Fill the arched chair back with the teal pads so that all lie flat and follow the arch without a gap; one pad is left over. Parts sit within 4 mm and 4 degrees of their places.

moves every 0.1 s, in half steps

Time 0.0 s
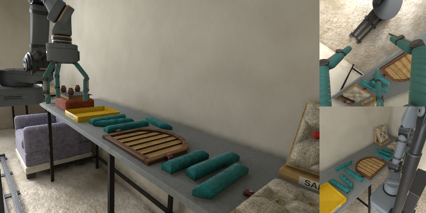C512 R412542439500600501433499575128e375441477

R500500500500500500464
R509502520500498500500
R526506552500496500500
R541512581500490500500
R546514599500484500500
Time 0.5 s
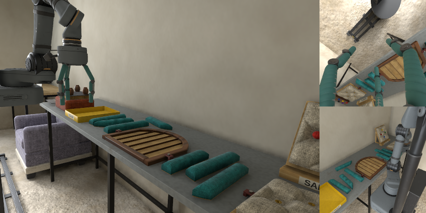C512 R418543452500600501430499571102e376441482

R546516602500476500500
R543516604500468500500
R538518605500460500500
R536520606502454499500
R535520607502452499500
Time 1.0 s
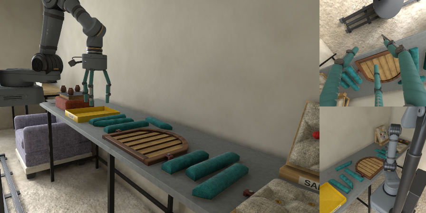C512 R428548480499600500410499543092e382441494

R530522608502454499500
R526524608502452499500
R523524608502452499500
R522524609502454499500
R519526608502454499500
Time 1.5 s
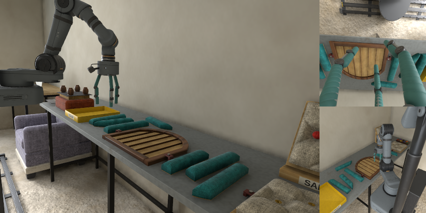C512 R435555509499600500400499500092e389443507

R514528609502452499500
R510528610502452499500
R505530610502454499500
R503530607502454499500
R500532607502454499500
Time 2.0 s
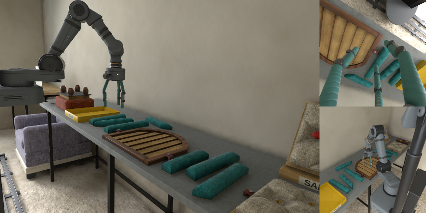C512 R437563538499600500410499457092e396447523

R497532609502454499500
R494534608502452499500
R489534607502452499500
R488536606502454499500
R486536607502456499500
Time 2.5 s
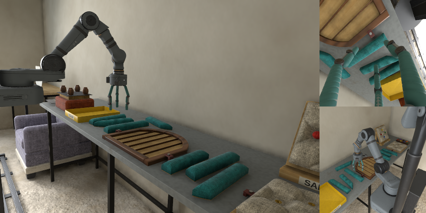C512 R434573567499600499437499423092e400455542

R482538605502460499500
R478538605502466499500
R478536602502474499500
R479536600502482499500
R482530583502490499500
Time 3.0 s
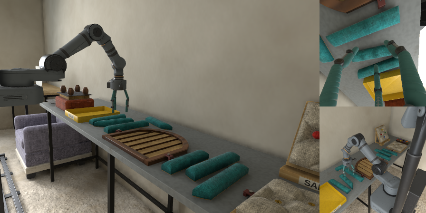C512 R428583594499600499458499409092e400466563

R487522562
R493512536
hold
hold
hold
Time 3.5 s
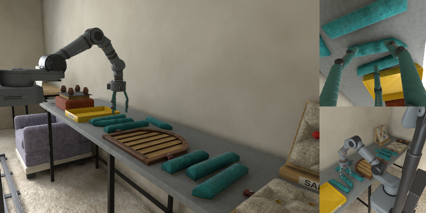C512 R427585600500600500459500409092e399470569

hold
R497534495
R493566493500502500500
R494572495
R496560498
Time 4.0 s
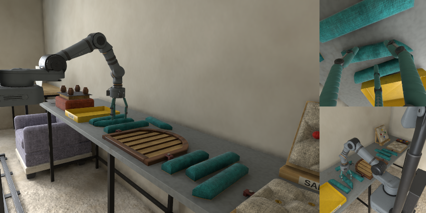C512 R426597599500600500458499409092e401476572

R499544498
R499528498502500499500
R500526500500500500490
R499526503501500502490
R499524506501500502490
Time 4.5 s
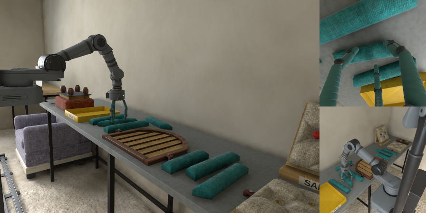C512 R426599598501600499458500409089e402479573

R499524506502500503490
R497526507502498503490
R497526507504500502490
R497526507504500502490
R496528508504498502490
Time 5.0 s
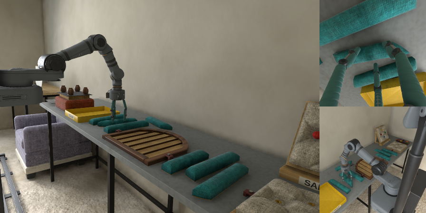C512 R427599598501600498457499410080e402478573

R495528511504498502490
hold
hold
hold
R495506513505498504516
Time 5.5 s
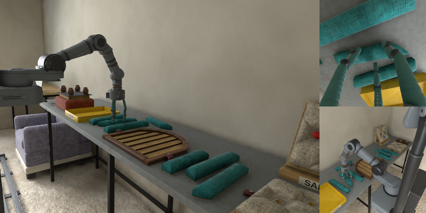C512 R427599598501600498458498409074e402479573

R497486514
R510468510506500501500
R521456502
R527466501
R528484505
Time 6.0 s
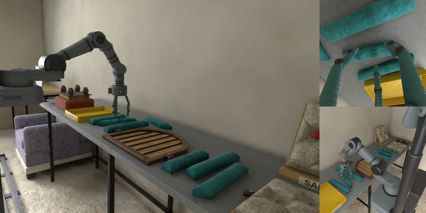C512 R430591600500600500458501409092e402475570

R518498505
R506500501
hold
hold
R497524507
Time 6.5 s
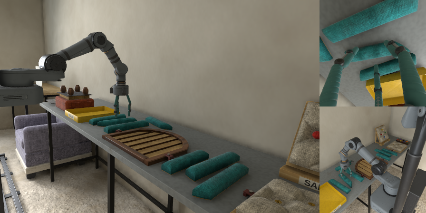C512 R432591600500600501458501409092e403475570

R495544511498502501500
R496546508
R501536504
R500528500
R499520498
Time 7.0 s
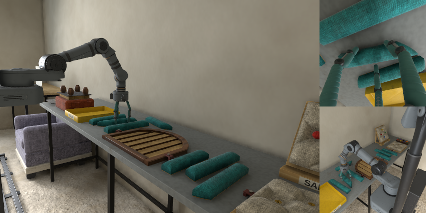C512 R431602602500600500457499410092e405483573

R500510500
hold
hold
R502500499500500500478
hold
hold
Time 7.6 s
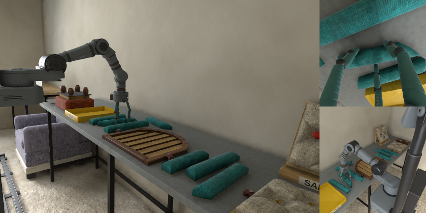C512 R431602602500600500457500410084e405484574

hold
hold
hold
hold
R500500500500500500504
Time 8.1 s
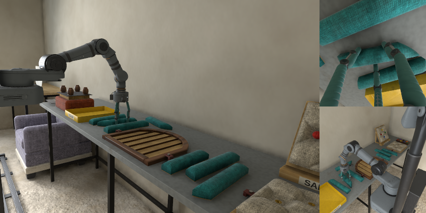C512 R431602602500600500457500410076e405484574

hold
hold
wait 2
R500466500
R501430497
R508412480500508500500
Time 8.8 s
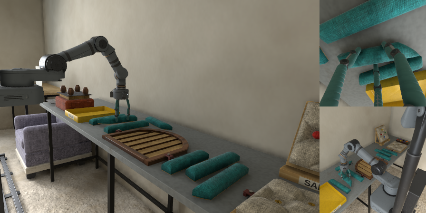C512 R432595601500600500457500410076e403478572

R514420461500520500500
R520452452500544500500
R523484453498566501500
R520500459498574501500
R517502464500576500500
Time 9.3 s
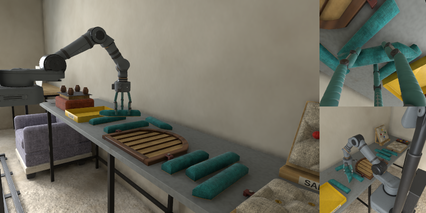C512 R436584590500600500422500437076e404469563

R515500465502576499500
R514498464500576500500
R515498465500576500500
R515500465500576500500
R516500467500576500500
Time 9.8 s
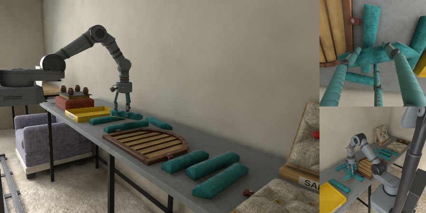C512 R440584581500600500400500504076e407468558

R515500465500576500500
R515500465500576500500
R515500465502576499500
R515500465502576499500
R515498465500576500500
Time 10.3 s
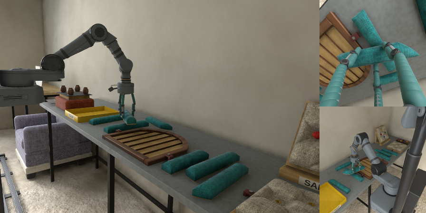C512 R445584572500600500427500568076e409467553

R515498465500576500500
R515500465499576498500
R515500465499576498500
R515498465500576500500
R517498461502576499500
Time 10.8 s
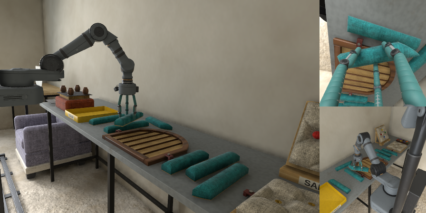C512 R449584563500600499489501599076e411467548

R522502454502572499500
R525518441500552500500
R529536436500530500500
R519546458500512500500
R506544484499504498500
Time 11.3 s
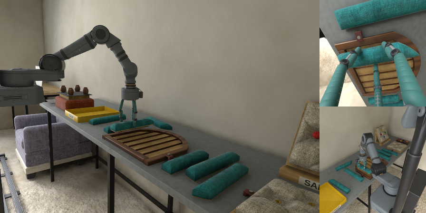C512 R455591549500600500530500595076e417472540

R500526500
R498508504
hold
hold
hold
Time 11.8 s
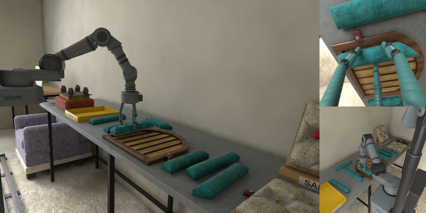C512 R455594549501600499531500595076e418474541

hold
R499502498
R498506497500502500500
R497508495
R496508498
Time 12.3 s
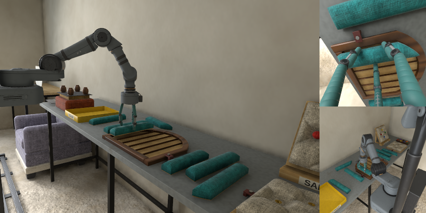C512 R454595548501600499531500595076e419475541

R497510499
R500512500
R500512500
R500510500
R499512498
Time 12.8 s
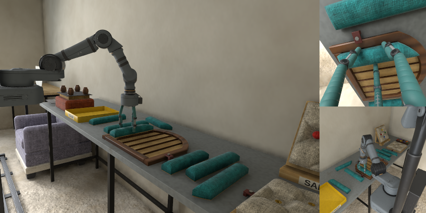C512 R454598549500600499531501595076e420477541

R499498498
hold
hold
hold
hold
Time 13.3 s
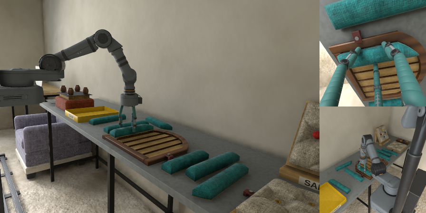C512 R454598548501600500531500595076e420476541

hold
hold
R500504500
R498508501
R498512501
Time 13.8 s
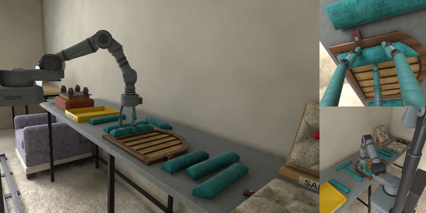C512 R454598549500600499531501595076e420477541

R498514501
R497514499
R499512498
hold
R500500500500500500500
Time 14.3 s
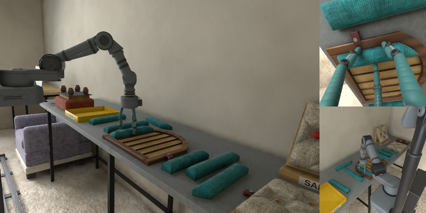C512 R454601549501600500532500595076e421479541

hold
hold
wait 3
R500500500500500500511
hold
hold
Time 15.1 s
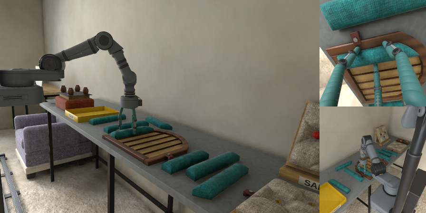C512 R454601549501600500532500595086e421478541

hold
hold
hold
R498466501498500501504
R496434505
R485422525
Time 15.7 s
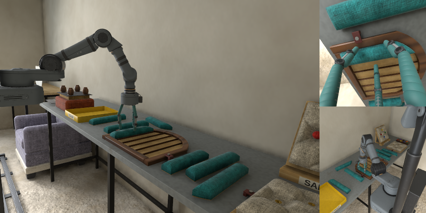C512 R454594549501600499532501595092e418474541

R470434548
R458462573501498502500
R452488589
R449500591
R451500584
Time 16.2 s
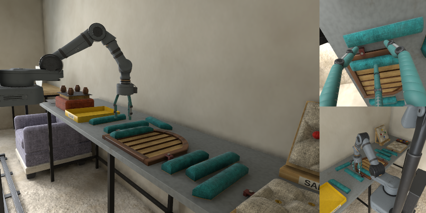C512 R443585568500600500531500595092e407467553

R462500568
R474500547
R487500523
hold
hold
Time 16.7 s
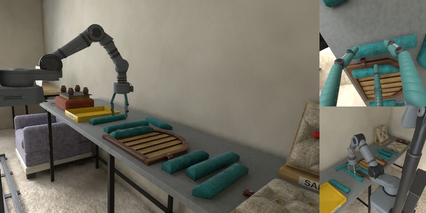C512 R437585578500600499531501595092e403467560

hold
hold
R503534498
R507566495501500502500
R505574497
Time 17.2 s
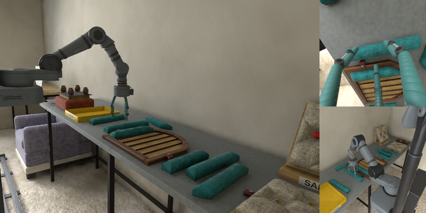C512 R438592578500600500531500595092e406472561

R503560498
R500542500
R498528501
R498514501
hold
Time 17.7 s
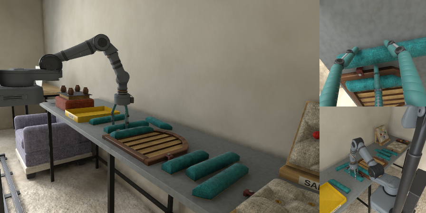C512 R438603578499600500531500595092e410479563

R499500498
R499500498500500500478
hold
hold
hold
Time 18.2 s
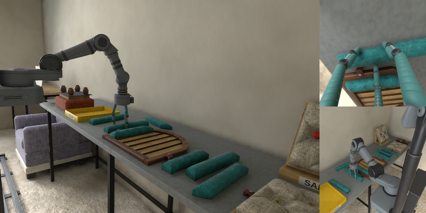C512 R438603578499600500531500595078e410479563

hold
hold
hold
R500500500500500500504
hold
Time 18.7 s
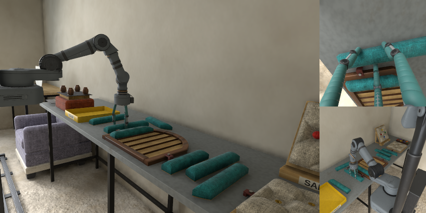C512 R438603578499600500531500595076e410479563

hold
hold
hold
R500464500
R502428499
R514412481
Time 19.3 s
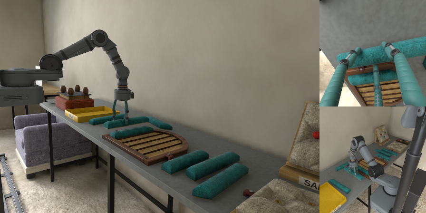C512 R438593577500600500531500595076e407473561

R529422458
R548454433
R563484415
R567500407
R567502407
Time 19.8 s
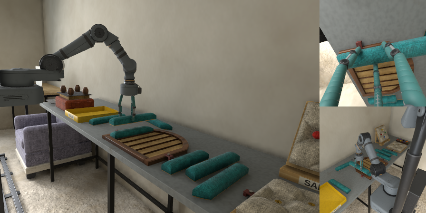C512 R453585557499600500531500595076e412469546

R566500409
R566500409
R566500409498502497500
R563504411
R554520424
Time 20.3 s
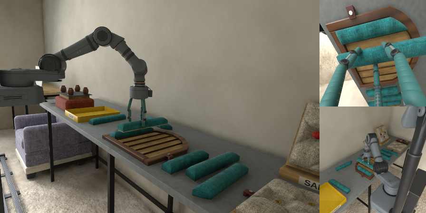C512 R470586533499600500532500595076e423474530

R545542438
R526552467
R510548490
R501528502
hold
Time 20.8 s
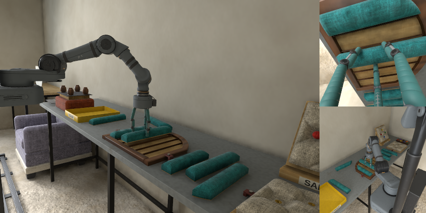C512 R474596527500600499532501595076e429484524

hold
hold
R498500501
R499504503
R499508503500498500500
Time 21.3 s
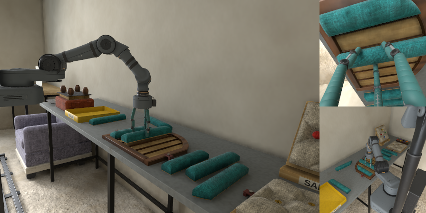C512 R474597528500600500532500595076e429484524

R501510502
R501510502
R500510500
R500510500
R500508500
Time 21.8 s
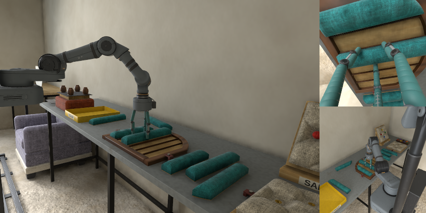C512 R474599528501600500531500595076e430486524

R500510500
R500512500
R501500502500500500500
hold
hold
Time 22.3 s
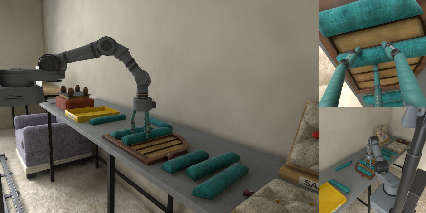C512 R475599528501600501531499595077e430486524

hold
hold
R500500500
R500502500498500501500
R499506498
R499510498
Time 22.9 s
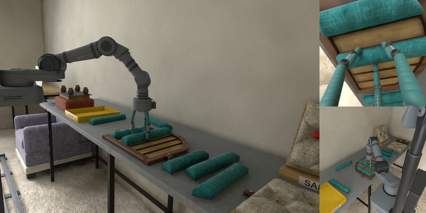C512 R474600528500600500531500595077e430487524

R502514499
R500500500
hold
hold
R500500500
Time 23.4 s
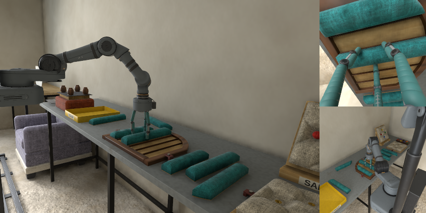C512 R474600528500600500531500595077e430487524

hold
hold
R502502499
R500506500
R500510500
R500514500
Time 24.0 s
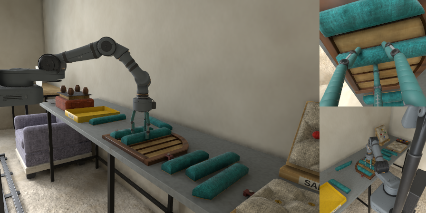C512 R474600528501600500531500595077e430487524

R503500501
R500500500
R500500500
hold
hold
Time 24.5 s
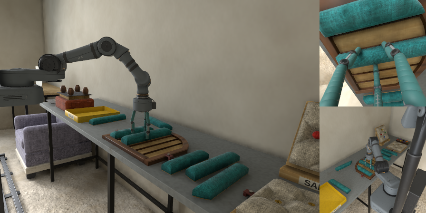C512 R474600528500600500531500595077e430487524

hold
hold
R500498500498500501500
R500496500
hold
R501500497
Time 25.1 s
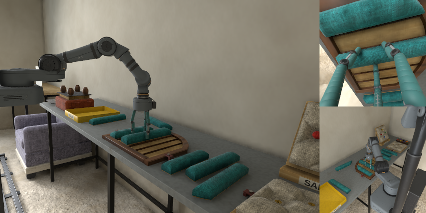C512 R474599528500600499531501595077e430487524

R502502496
R502506499500502500500
R500508500
R500508500
R500508500
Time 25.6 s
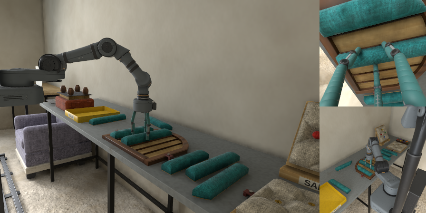C512 R475601527500600499532501595077e431488524

R500506500
R498504501
R498504501
hold
hold
R500500500
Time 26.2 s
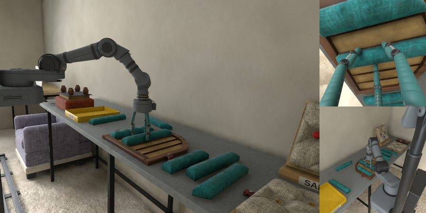C512 R475601527501600499532501595077e430488524

hold
hold
hold
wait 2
R498502501500500500511
hold
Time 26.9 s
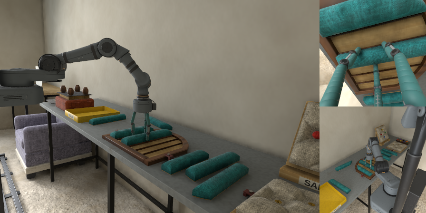C512 R475602527501600499532500595079e431488524

hold
hold
hold
hold
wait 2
R499464498500500500504
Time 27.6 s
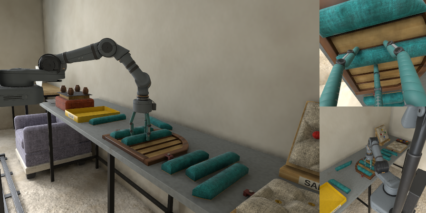C512 R474601527500600499532501595088e431488524

R497430502
R479418519
R460432540
R444460563499498503500
R431486576
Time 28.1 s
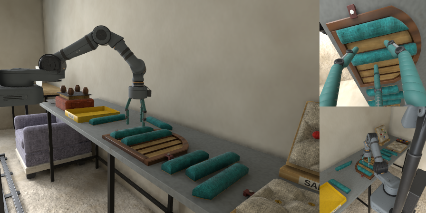C512 R465585537500600500531500595092e422473529

R422500580499498503500
R422500580500496500500
R423498579
R423498579501496502500
R423500579
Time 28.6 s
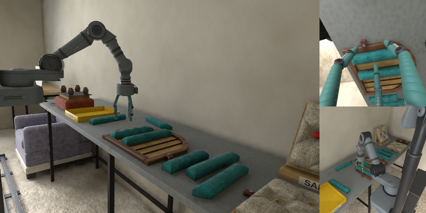C512 R445585558501600500528500596092e410466545

R425502578501496502500
R423500579
R423500579501496502500
R425498581
R423500579501496502500
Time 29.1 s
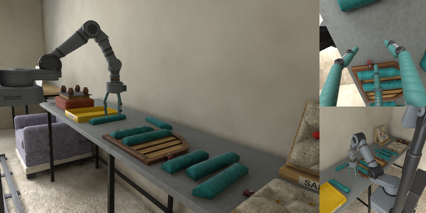C512 R425585580500600500526500597092e397462560

R423500579
R423500579500496500500
R425498581500496500500
R423498579501496502500
R428500576
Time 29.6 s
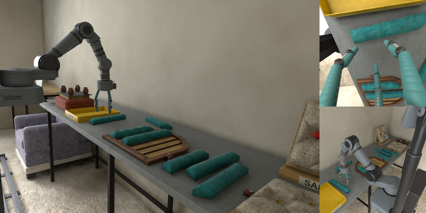C512 R404584601500600500523500597092e382462575

R434500570
R445500557
R461500542
R479500519
hold
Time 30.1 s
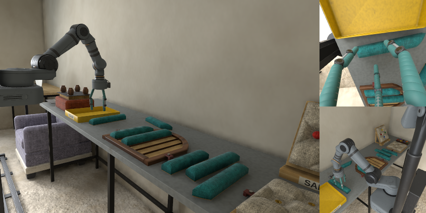C512 R393584612500600500522500597092e373463583

hold
hold
hold
R503534498
R505566494
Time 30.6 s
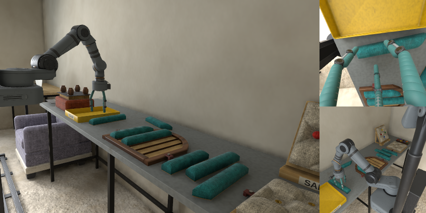C512 R394589611499600500522500597092e374464584

R505574494
R503562498
R500544500
R499528498
R500514500
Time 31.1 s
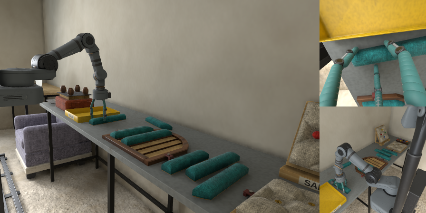C512 R394602610499600500522500597092e379475589

R500504500
hold
R500498500500500500478
R500500500
hold
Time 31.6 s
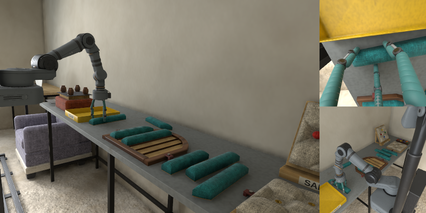C512 R394602610500600500522500597081e379475590

hold
hold
hold
hold
R500500500500500500504
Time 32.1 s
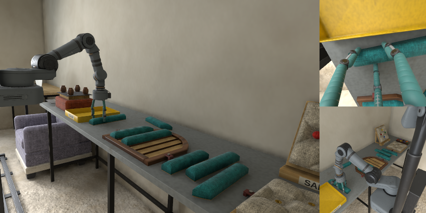C512 R394602610500600500523500597076e379475590

hold
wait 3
R500464500
R502428496
R514410481
R530418462
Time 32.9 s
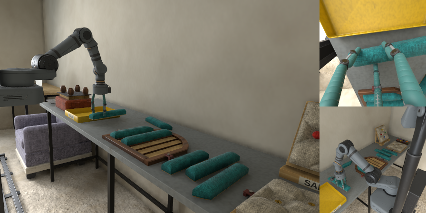C512 R395590609500600501522499597076e376466584

R551450440
R566484423
R574500413498502501500
R573500411
R571500412499502498500
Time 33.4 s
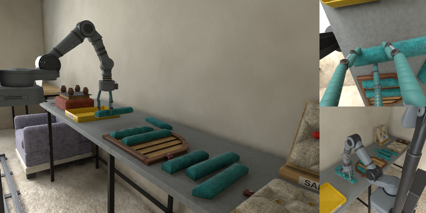C512 R412584590499600500523500597076e387460569

R571500412499504498500
R572500414499504498500
R574500413
R573500411499502498500
R571500412499504498500
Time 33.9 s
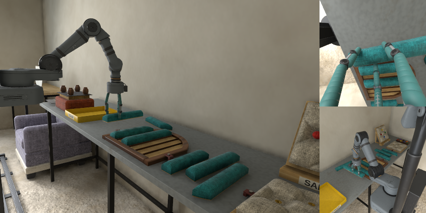C512 R431584566499600500525500597076e401461553

R569500414
R572498414501504497500
R572498414
R572500414500504500500
R572500414
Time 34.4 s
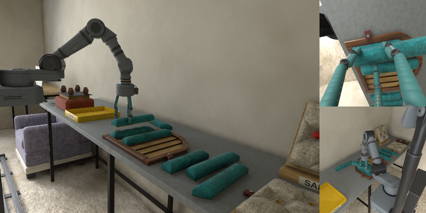C512 R450584543499600500528500596076e413465536

R572500414499502498500
R570500415501502497500
R570500415501504497500
R572500414
R572500414499502498500
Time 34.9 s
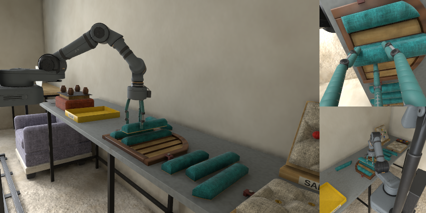C512 R469584520499600500531500595076e424473519

R571498412
R569502416501502497500
R561522426
R549544444
R530552470
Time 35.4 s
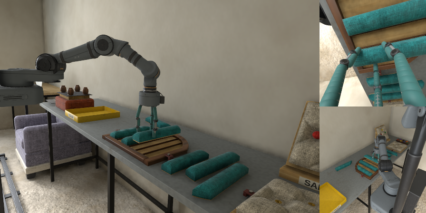C512 R485589500499600501532500595076e433489504

R512546492
R501526502
R499508503
hold
hold
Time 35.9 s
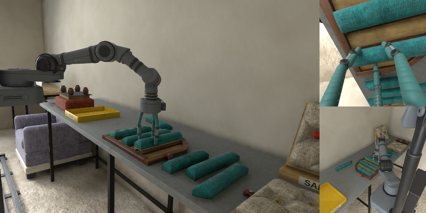C512 R487595499500600500532500595076e435494503

R503502501
R504506502
R504508502
R503510501
R502510499
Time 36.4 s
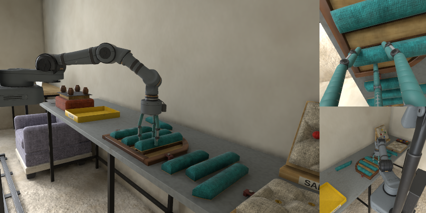C512 R487597499500600500532500595076e435496503

R500510500
R498510501
R498512501
R498512501
R501514502
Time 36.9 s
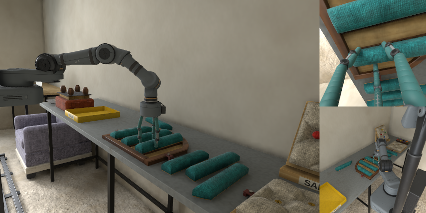C512 R487599499501600502531498595076e435496502

R499514503
R501500502500500500500
R501500502498500501500
hold
hold
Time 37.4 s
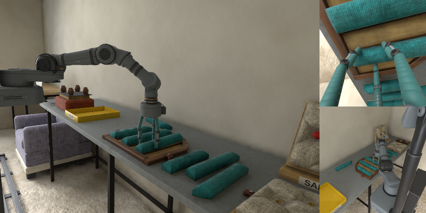C512 R487600499501600501531499595076e436497503

R500500500
hold
R498500501
R497502502498502504500
R496504501496502505500
R497506499
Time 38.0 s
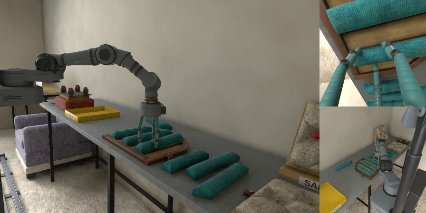C512 R487600499501600501532499595076e436497503

R497508499
hold
R497508499
hold
R500502500500500500500
R500500500499500503500
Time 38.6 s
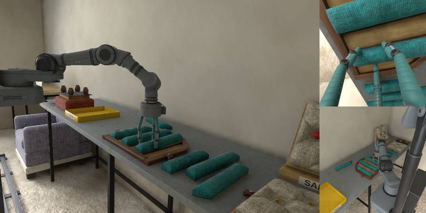C512 R487600499501600500532500595076e436497503

hold
hold
hold
hold
R498502501497500502511
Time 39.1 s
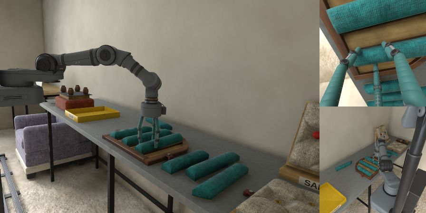C512 R487600499500600500532500595076e436498503

R497502499
hold
hold
hold
hold
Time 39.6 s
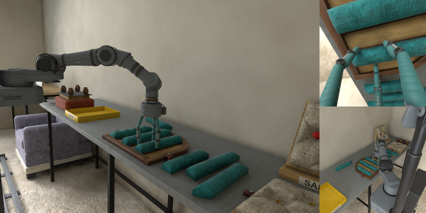C512 R487600499499600499532501595088e436498504

R501466502500500500460
R502434506500502500460
R500422529500502500460
R500434556500506500460
R503462585498516501460
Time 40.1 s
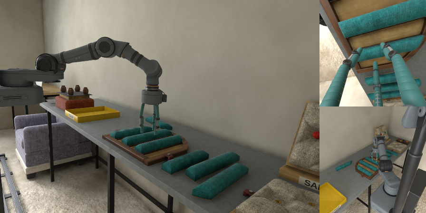C512 R487585507499600499535501594063e434489507

R505490603499528503460
R507502609500542500460
R508502606500552500460
R504500609502556499467
R505502606501558497500
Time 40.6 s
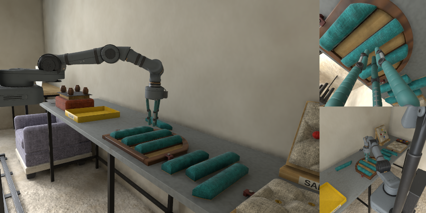C512 R489585536498600499571502570018e434495525

R506502608502560496500
R507502609505560494500
R508502606509558489500
R507500609513558487500
R509498608515560487500
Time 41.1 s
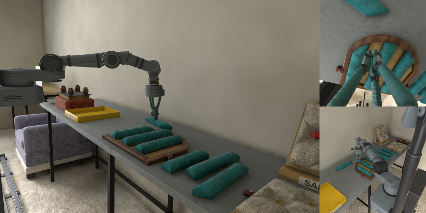C512 R490585565507600505597492522006e430502542

R512500609515560487500
R512502609518558488500
R510502610521558488500
R510498610524554489500
R509498608525548487500
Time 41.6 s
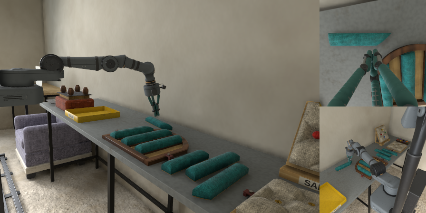C512 R492585594522596515593483468006e423507557

R511498604523536484500
R509500598520524484500
R507500578516514484500
R507500553511506488500
R505498528
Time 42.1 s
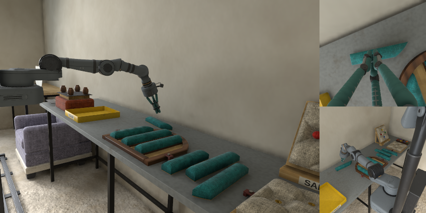C512 R494585614536590524584479451006e416513568

hold
R502500499
hold
hold
R507520500502500496500
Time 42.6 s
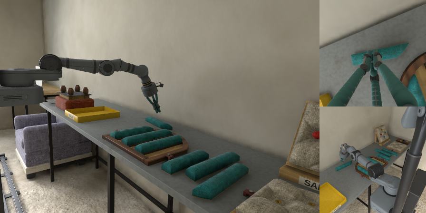C512 R494585615537590524584478451006e416514568

R514538500504500492500
R514546500505498494500
R511540502504498495500
R506532498502500496500e498516497
R501524502e494506499
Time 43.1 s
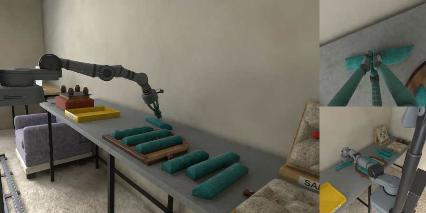C512 R497595614541587527584476451006e415521567

R498522501501500497500e497508502
R496526501
R485528503498500504500
R473526504495500511500
R453526506491500518500
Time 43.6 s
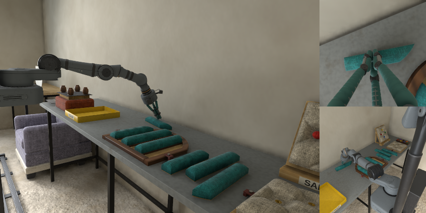C512 R495596614540588526584476451005e414520568

R433526505489500522500
R427526504490500524500
R427526504490500524500
R427526504487500523500
R425526503487500523500
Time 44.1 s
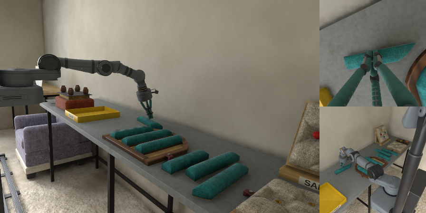C512 R480596615525595518587486453005e412514572

R426526502488500521500
R426526502488500521500
R426526502488500521500
R426526502488500521500
R426526502488500521500
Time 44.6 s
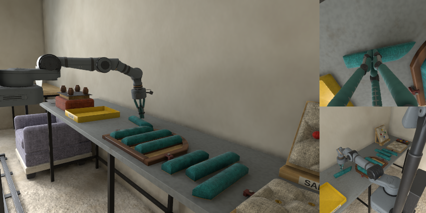C512 R464597616512599508588493454005e409510576

R426526502488500521500
R426526502486500519500
R429526503488500518500
R433524502
R445520501496500508500
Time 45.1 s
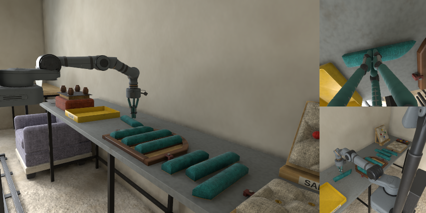C512 R450597616501600501589499455005e405507581

R460506501
R480492502
R496490501
R501492497
hold
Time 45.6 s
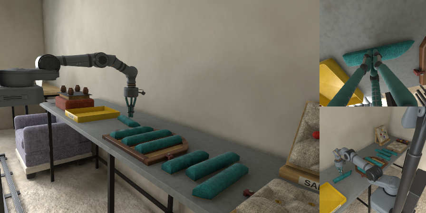C512 R446596616500600500589500454006e403503582

hold
R498478501500500500540
R499456496500500500540
R503448483500500500540
R504458471500500500540
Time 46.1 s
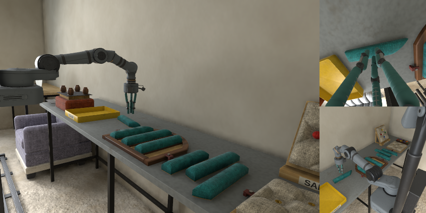C512 R446587614500600500589500454026e402496581

R506474467500500500540
R506490469500500500540
R504498481498500501540
R500500493498500501540
R500502500500500500535
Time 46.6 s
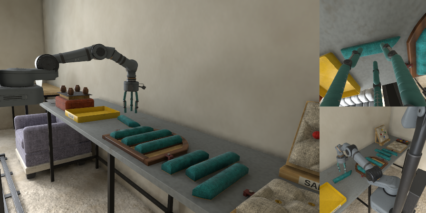C512 R447585609499600500589500455071e402491578

hold
hold
hold
hold
hold
hold
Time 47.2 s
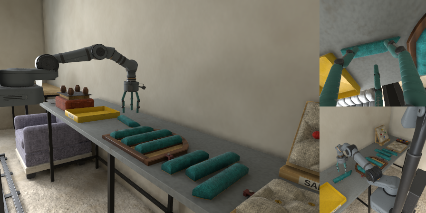C512 R447585609500600500589500454092e402491577

R500530500
R500560500
R498570501
R501558502
R500540500
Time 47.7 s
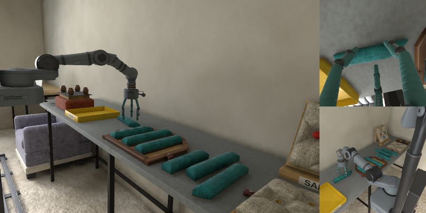C512 R447599609499600500589500454092e403499579

R500526500
R501514502
hold
hold
R499498498500500500478
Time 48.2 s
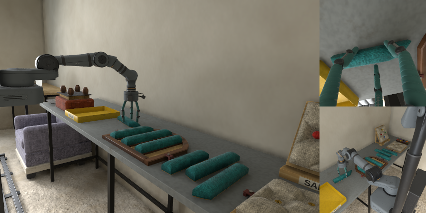C512 R447601609500600500589500454092e404502579

hold
R500500500
hold
hold
hold
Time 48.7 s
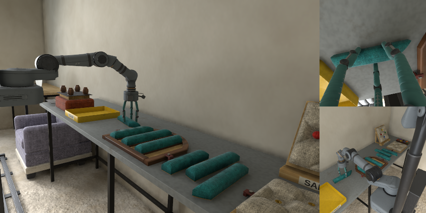C512 R447601609500600500589500454077e404502579

hold
hold
R500468500
R499436498
R490416490500494500500
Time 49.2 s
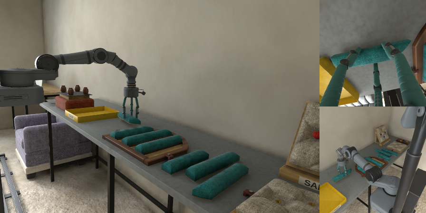C512 R447593609500600500589500455076e403497578

R481420479500484500500
R477446474498462501500
R476476473498442501500
R479496473498432501500
R480500475498430501500
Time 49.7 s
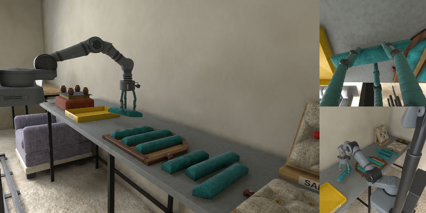C512 R441583602500600500600500499076e398481575

R479500476498428501500
R481498476498430501500
R481500476498430501500
R481500476498430501500
R481500476500430500500
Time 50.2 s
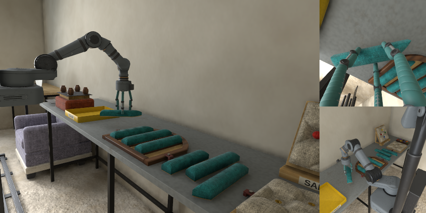C512 R436583596500600500580500561076e395475572

R479500476500430500500
R479500476498430501500
R479498473498434501500
R475500471499450503500
R474500469499470503500
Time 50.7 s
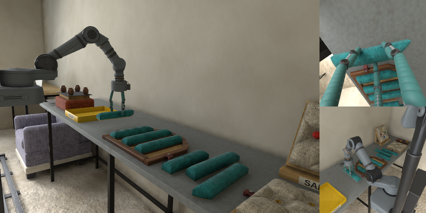C512 R430583588500600500535500594076e394469568

R484498480498488501500
hold
hold
R501502502500500500500
hold
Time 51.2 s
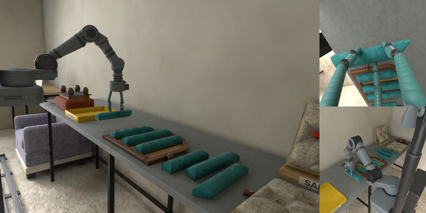C512 R429583587500600500533500595076e393467567

hold
hold
R500498500500498500500 B500496500
B500488500
R501500497500500500500 B500478500
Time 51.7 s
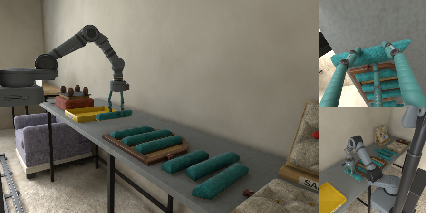C512 R431583585500600500532500595076e394467565

B500469500
B500461500
B500454500
B500448500
B499443500
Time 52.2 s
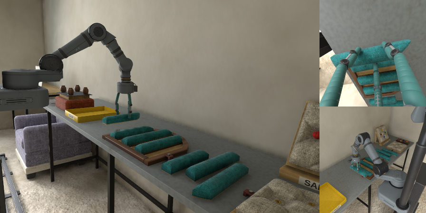C512 R447583567500600500532500595076e409467549

B499438499
B500434499
B500430500
B500429500
B500429500
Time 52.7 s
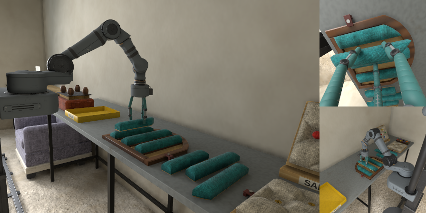C512 R471583539500600500532500595076e432467522

B500430500
B500432500
B500435500
B500439500
B500444500
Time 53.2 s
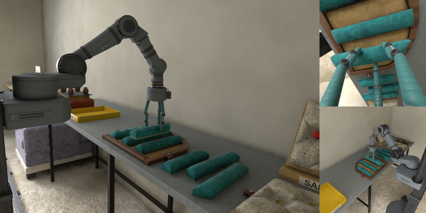C512 R495583513500600500532500595076e456467495

B500450499
B500457499
B500464500
B500472500
B500481500
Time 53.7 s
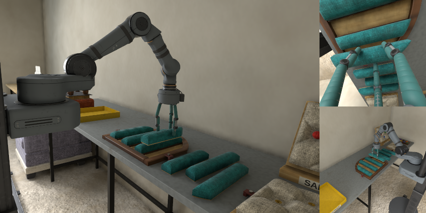C512 R508583498500600500533500595076e471467479

B500491500
hold
hold
hold
hold
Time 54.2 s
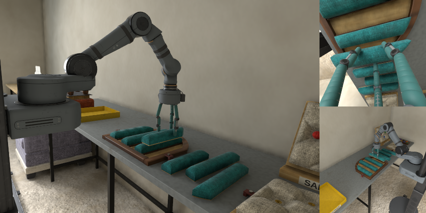C512 R509583497500600500532500595076e473467477

hold
R501516502
R498532504500498500500
R499526503
hold
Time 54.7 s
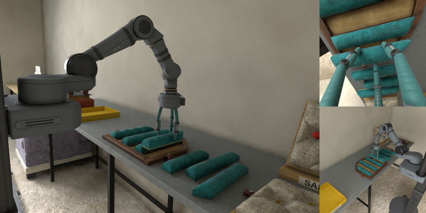C512 R509588498500600500532500595076e474470478

hold
hold
R500500500
R501504504
R502508506
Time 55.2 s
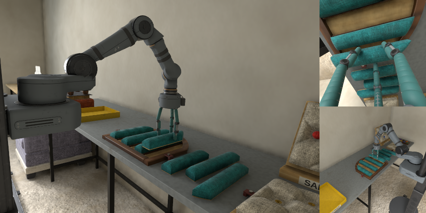C512 R509588498500600500532500595076e475470478

R501508504
R499510503
R498510501
R500510500
R500510500
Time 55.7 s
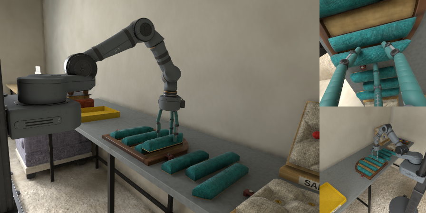C512 R509591498500600500532500595076e475472479

R500510500
R500510500
R500510500
R500512500
R500512500
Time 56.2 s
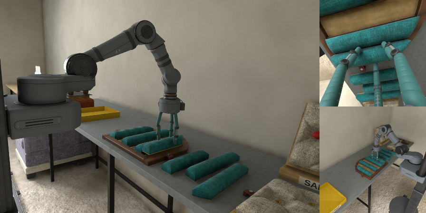C512 R509594498500600500532500595076e477474480

R500510500
R500510500
R500508500
hold
R500500500
hold
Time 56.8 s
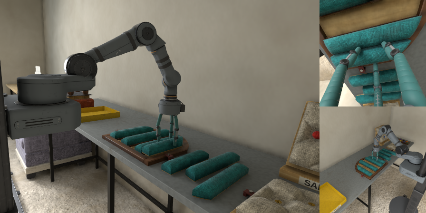C512 R509596498500600500532500595076e477476480

hold
hold
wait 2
R498500501500500500510
R498500501500500500506
hold
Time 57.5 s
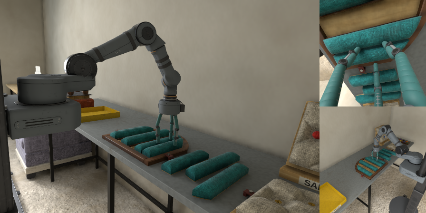C512 R509596498500600500532500595083e477475481

R500500500
hold
hold
R503468498500500500509
R510440490
R532442468
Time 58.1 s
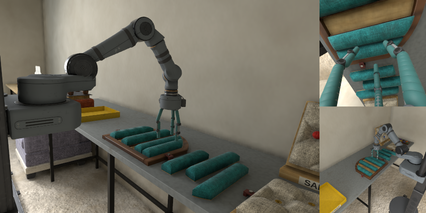C512 R510588497500600500531500595091e476471479

R556464444
R576484433500502500500
R579496431
R575500429
R575500429
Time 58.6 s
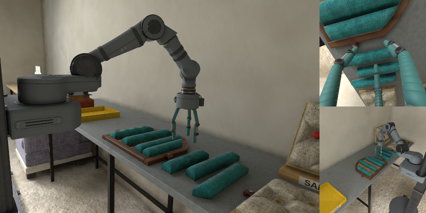C512 R530585479500600500532500595092e486472466

R576500431500502500500
R577500432
R574500435
R566500437
R554500451
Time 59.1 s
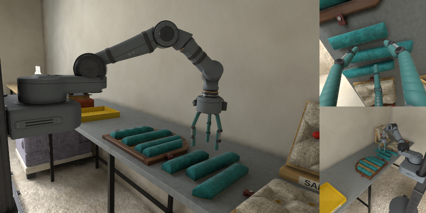C512 R549585462499600500533500594092e499479453

R538500467
R520500484
hold
hold
hold
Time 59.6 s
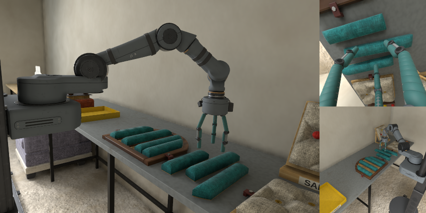C512 R552585459500600500533500594092e502481449

R499532498
R497562499
R498568501
R501556502
R500540500
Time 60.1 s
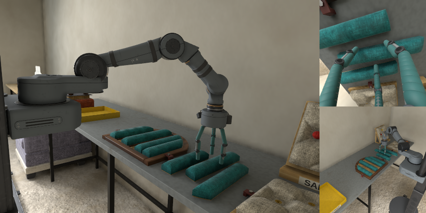C512 R552599459500600500533500594092e505489450

R500526500
R500512500
R500504500
hold
R500500500500502500478
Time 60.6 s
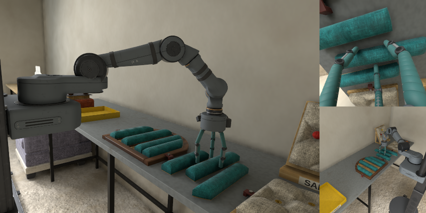C512 R552601459500600500533500594091e506492450

R500500500
hold
hold
hold
hold
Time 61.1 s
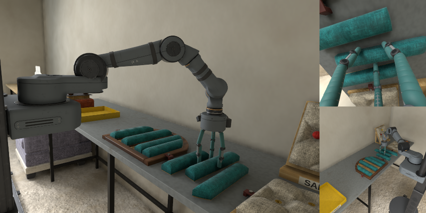C512 R552601459500600500534500594077e506492450

hold
R500500500500500500504
hold
hold
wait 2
R500466500
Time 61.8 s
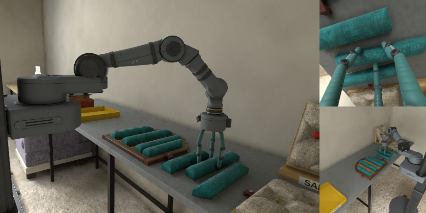C512 R552601459500600500534500594077e506492450

R497432502
R487412513500496500500
R472416526500490500500
R458446546498468501500
R449480557498444501500
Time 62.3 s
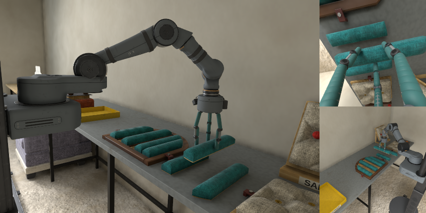C512 R547583464501600501523499597077e498477453

R453498554498430501500
R461500546500426500500
R466500538500426500500
R466500538498426501500
R466498538498426501500
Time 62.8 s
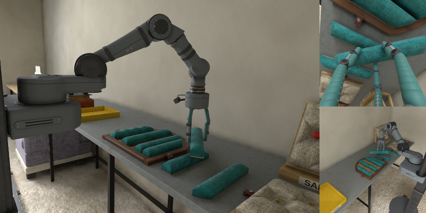C512 R536583476501600500457500590077e492472461

R466500538498426501500
R464500537501426502500
R466498538501426502500
R467498537500426500500
R466500538500426500500
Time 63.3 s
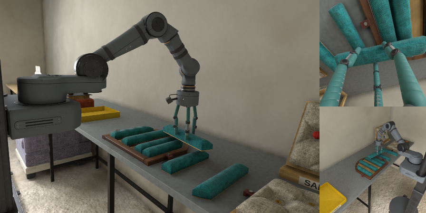C512 R527582486500600500409500541077e488469467

R466500538500426500500
R466500538500428500500
R466500535500426500500
R466500535500426500500
R466498538498426501500
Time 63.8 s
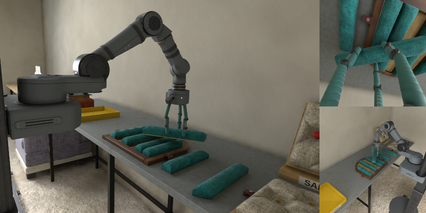C512 R518583496501600500404501473077e483467472

R466498538500426500500
R466500538500426500500
R466500538501426502500
R460498544501426502500
R455500551500430500500
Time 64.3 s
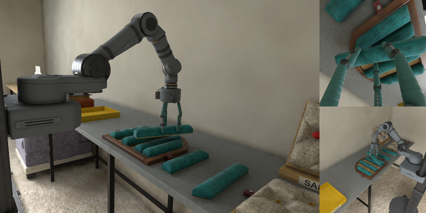C512 R508583507500600501443500418077e478467478

R446508559500448500500
R444518563500468500500
R462530543500486500500
R482536520
R498524504
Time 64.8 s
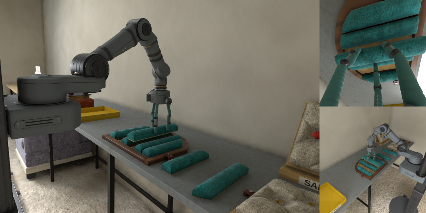C512 R497588519500600500468500405077e472471488

R502508499
hold
hold
hold
R501504502498498501500
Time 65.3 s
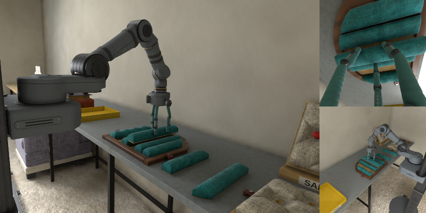C512 R497590519500600500468500405077e473472488

R505506504
R505508504499500503500
R501510502
R500510500500500500500
R500508500
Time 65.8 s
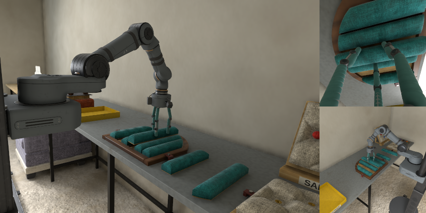C512 R498592520498600500468499405077e474474489

R500508500
R500510500
R500510500
R500510500
R500508500
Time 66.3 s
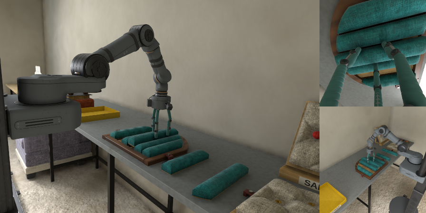C512 R498595520499600499468499405077e475476490

R500508500
R500506500
R500504500
hold
hold
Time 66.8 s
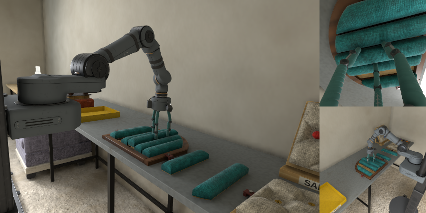C512 R498596520499600500469499405077e475477490

R499500498
R499500496
R499502496
R501504497
hold
R500500500
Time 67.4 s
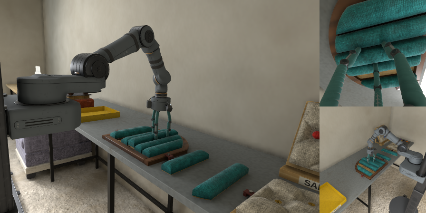C512 R498596519499600499469499405077e475477490

hold
hold
hold
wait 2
R501500497500500500510
R501500497500500500506
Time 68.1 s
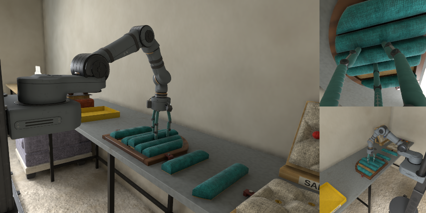C512 R498596519499600499469499405077e475477490

hold
hold
hold
hold
hold
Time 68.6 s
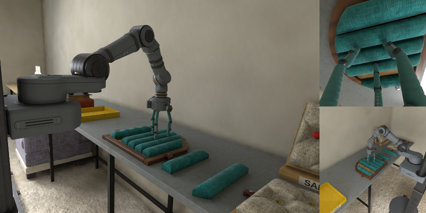C512 R498596519499600499469499405083e475477490

hold
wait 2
R503468498500500500509
R509438489500502500500
R527440457500512500500
R543464429498526501500
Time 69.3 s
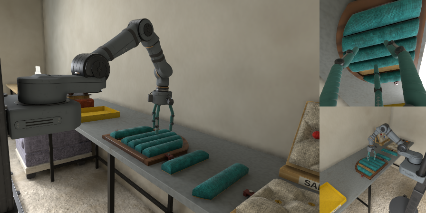C512 R500587516499600500465500406092e474470485

R554486419499548503500
R553498425501566502500
R547500431500574500500
R540498438499574498500
R540500441497574499500
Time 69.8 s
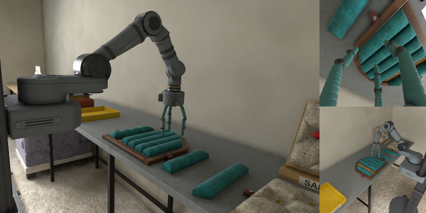C512 R513585496499600501420499441092e483467472

R540500441500574500500
R540500441500574500500
R540500441500576500500
R540500441499574498500
R540500441499574498500
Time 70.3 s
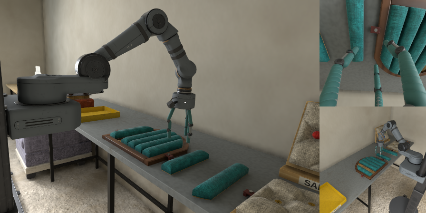C512 R524585481499600501400499506092e489467462

R540500441500574500500
R540500441500574500500
R540500441499574498500
R538500442497574499500
R540500441500576500500
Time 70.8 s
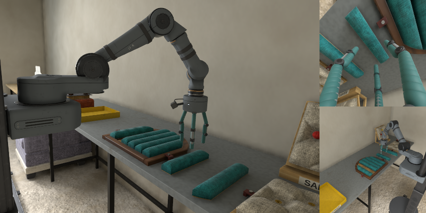C512 R534585465500600500428500569092e495469453

R540500441500576500500
R541500440500574500500
R540500441499574498500
R542500437499574498500
R545500435499572498500
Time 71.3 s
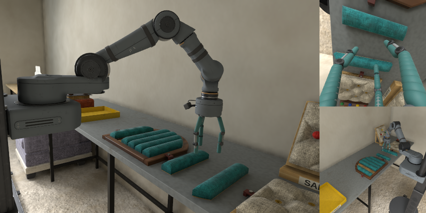C512 R545585449500600500489500599092e500473443

R549500427500562500500
R550500424500546500500
R542500434499526498500
R532500454499510498500
R517500479
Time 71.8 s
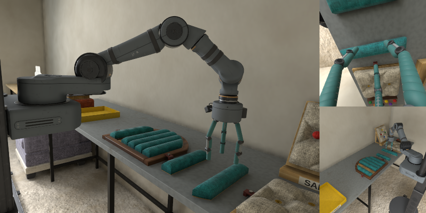C512 R557585432499600500526500597092e507480431

hold
hold
hold
R498530501
R498562501
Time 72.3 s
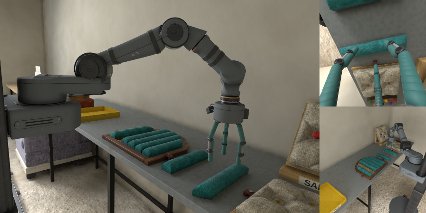C512 R557587431500600500526501597092e508482431

R499570503
R501556502
R500540500
R499526498502502499500
R500514500
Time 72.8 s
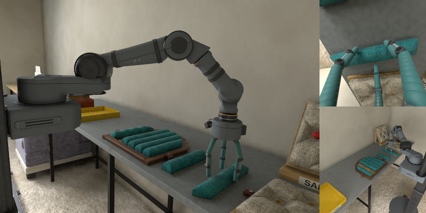C512 R557600431499600500526500597092e511490431

hold
hold
R500498500499500498478
hold
hold
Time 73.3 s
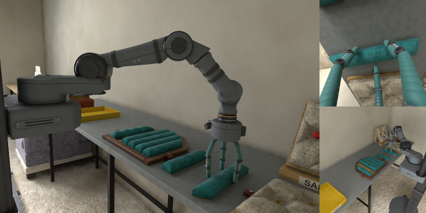C512 R557601431500600500526500596088e511490431

hold
hold
hold
hold
hold
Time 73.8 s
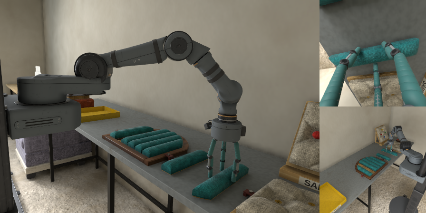C512 R557601431500600500526500596077e511490431

R500500500501500502504
hold
hold
hold
hold
R500464500
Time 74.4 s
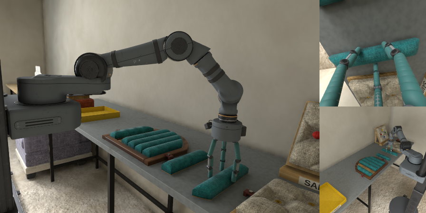C512 R557601431500600500526500596077e511491431

R497428502
R484410519500498500500
R467420540500492500500
R449450567498478501500
R436482583498462501500
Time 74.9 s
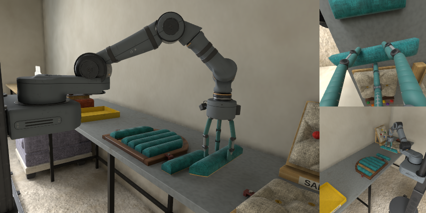C512 R551583439501600500519500598077e503475436

R432500588498444501500
R433500583498430501500
R437500577499424503500
R440500575501422502500
R443500576501420502500
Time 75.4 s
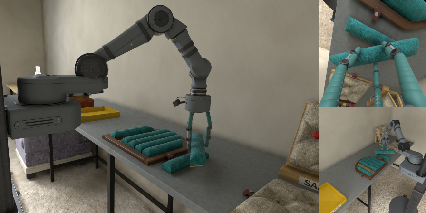C512 R534583461501600500457500590077e493467451

R442500574498422501500
R440500575498422501500
R442500574501422502500
R442498574501422502500
R442500571500422500500
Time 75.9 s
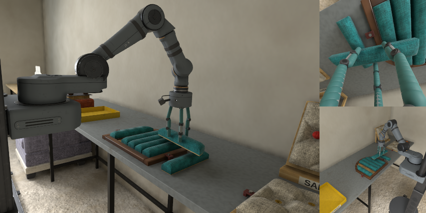C512 R518583481500600500407500538077e484463464

R441500572500422500500
R440500575498420501500
R442498574499420503500
R442500574501422502500
R442500571500422500500
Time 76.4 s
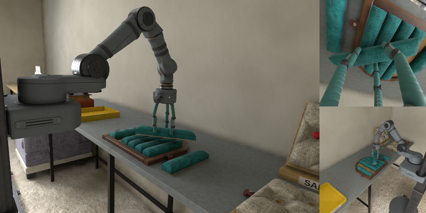C512 R502583500500600500406500465077e475463476

R441500572500422500500
R438498576500422500500
R438500579501424502500
R436500583501432502500
R431500586500444500500
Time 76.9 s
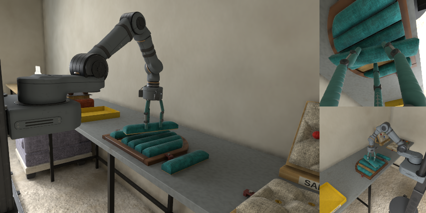C512 R486583521500600499451499413077e464465489

R432506585502464499500
R437516577503480501500
R459530550
R483538521
R499526506
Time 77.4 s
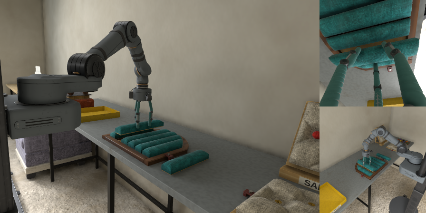C512 R473589537500600499469500405076e456472500

hold
hold
hold
R502500499
R503504498498500501500
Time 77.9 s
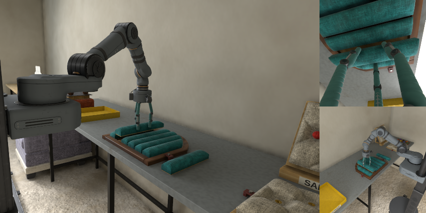C512 R473590537500600500468500405077e456473500

R503508498
R503510501498500501500
R502510499
R500510500
R500508500
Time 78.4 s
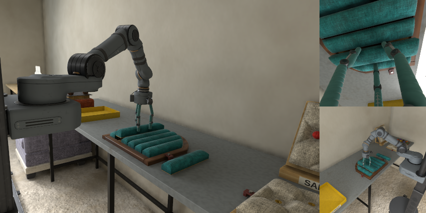C512 R473593537499600499468499405076e457475501

R500508500
R500508500
R500510500
R500508500
R500508500
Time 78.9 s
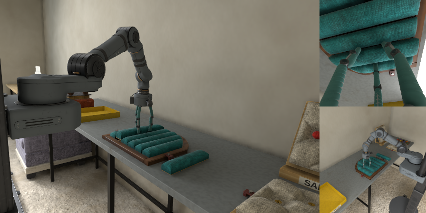C512 R473595537499600499468499405076e458477502

R500508500
R500506500
R500500500
hold
hold
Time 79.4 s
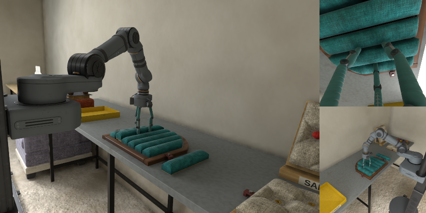C512 R473596537499600499468499405076e458477503

hold
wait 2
R500500500500500500510
R500500500500500500506
hold
hold
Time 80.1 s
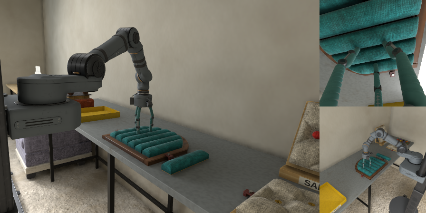C512 R473596537499600499468499405083e458477503

hold
hold
R502468499500500500527
R502434496
R505412482
R508408465
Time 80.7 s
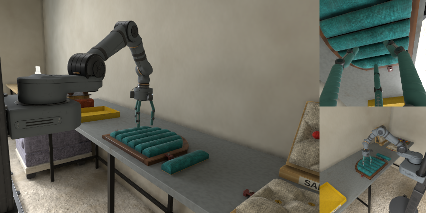C512 R474584536499600499468499405094e456469498

R515412451500500500500
R520420440
R523424431
R522426429499500498500
R520430430
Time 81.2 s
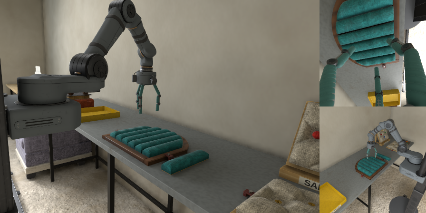C512 R479563520500600501469501405110e455453479

R519436436
R515450448
R511466463
R506482481
hold
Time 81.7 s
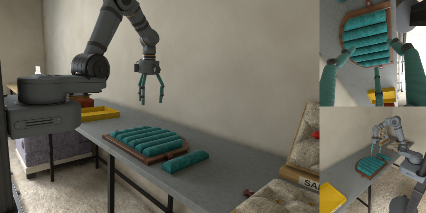C512 R482551508500600501469501405110e453447466

R500500500
hold
hold
hold
hold
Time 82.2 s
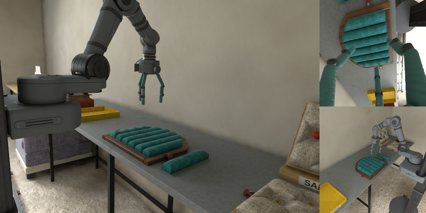C512 R482551508500600500469500405110e453447466

hold
hold
hold
hold
hold
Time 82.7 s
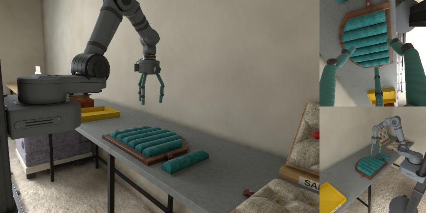C512 R482551508500600500469500405110e453447466

done
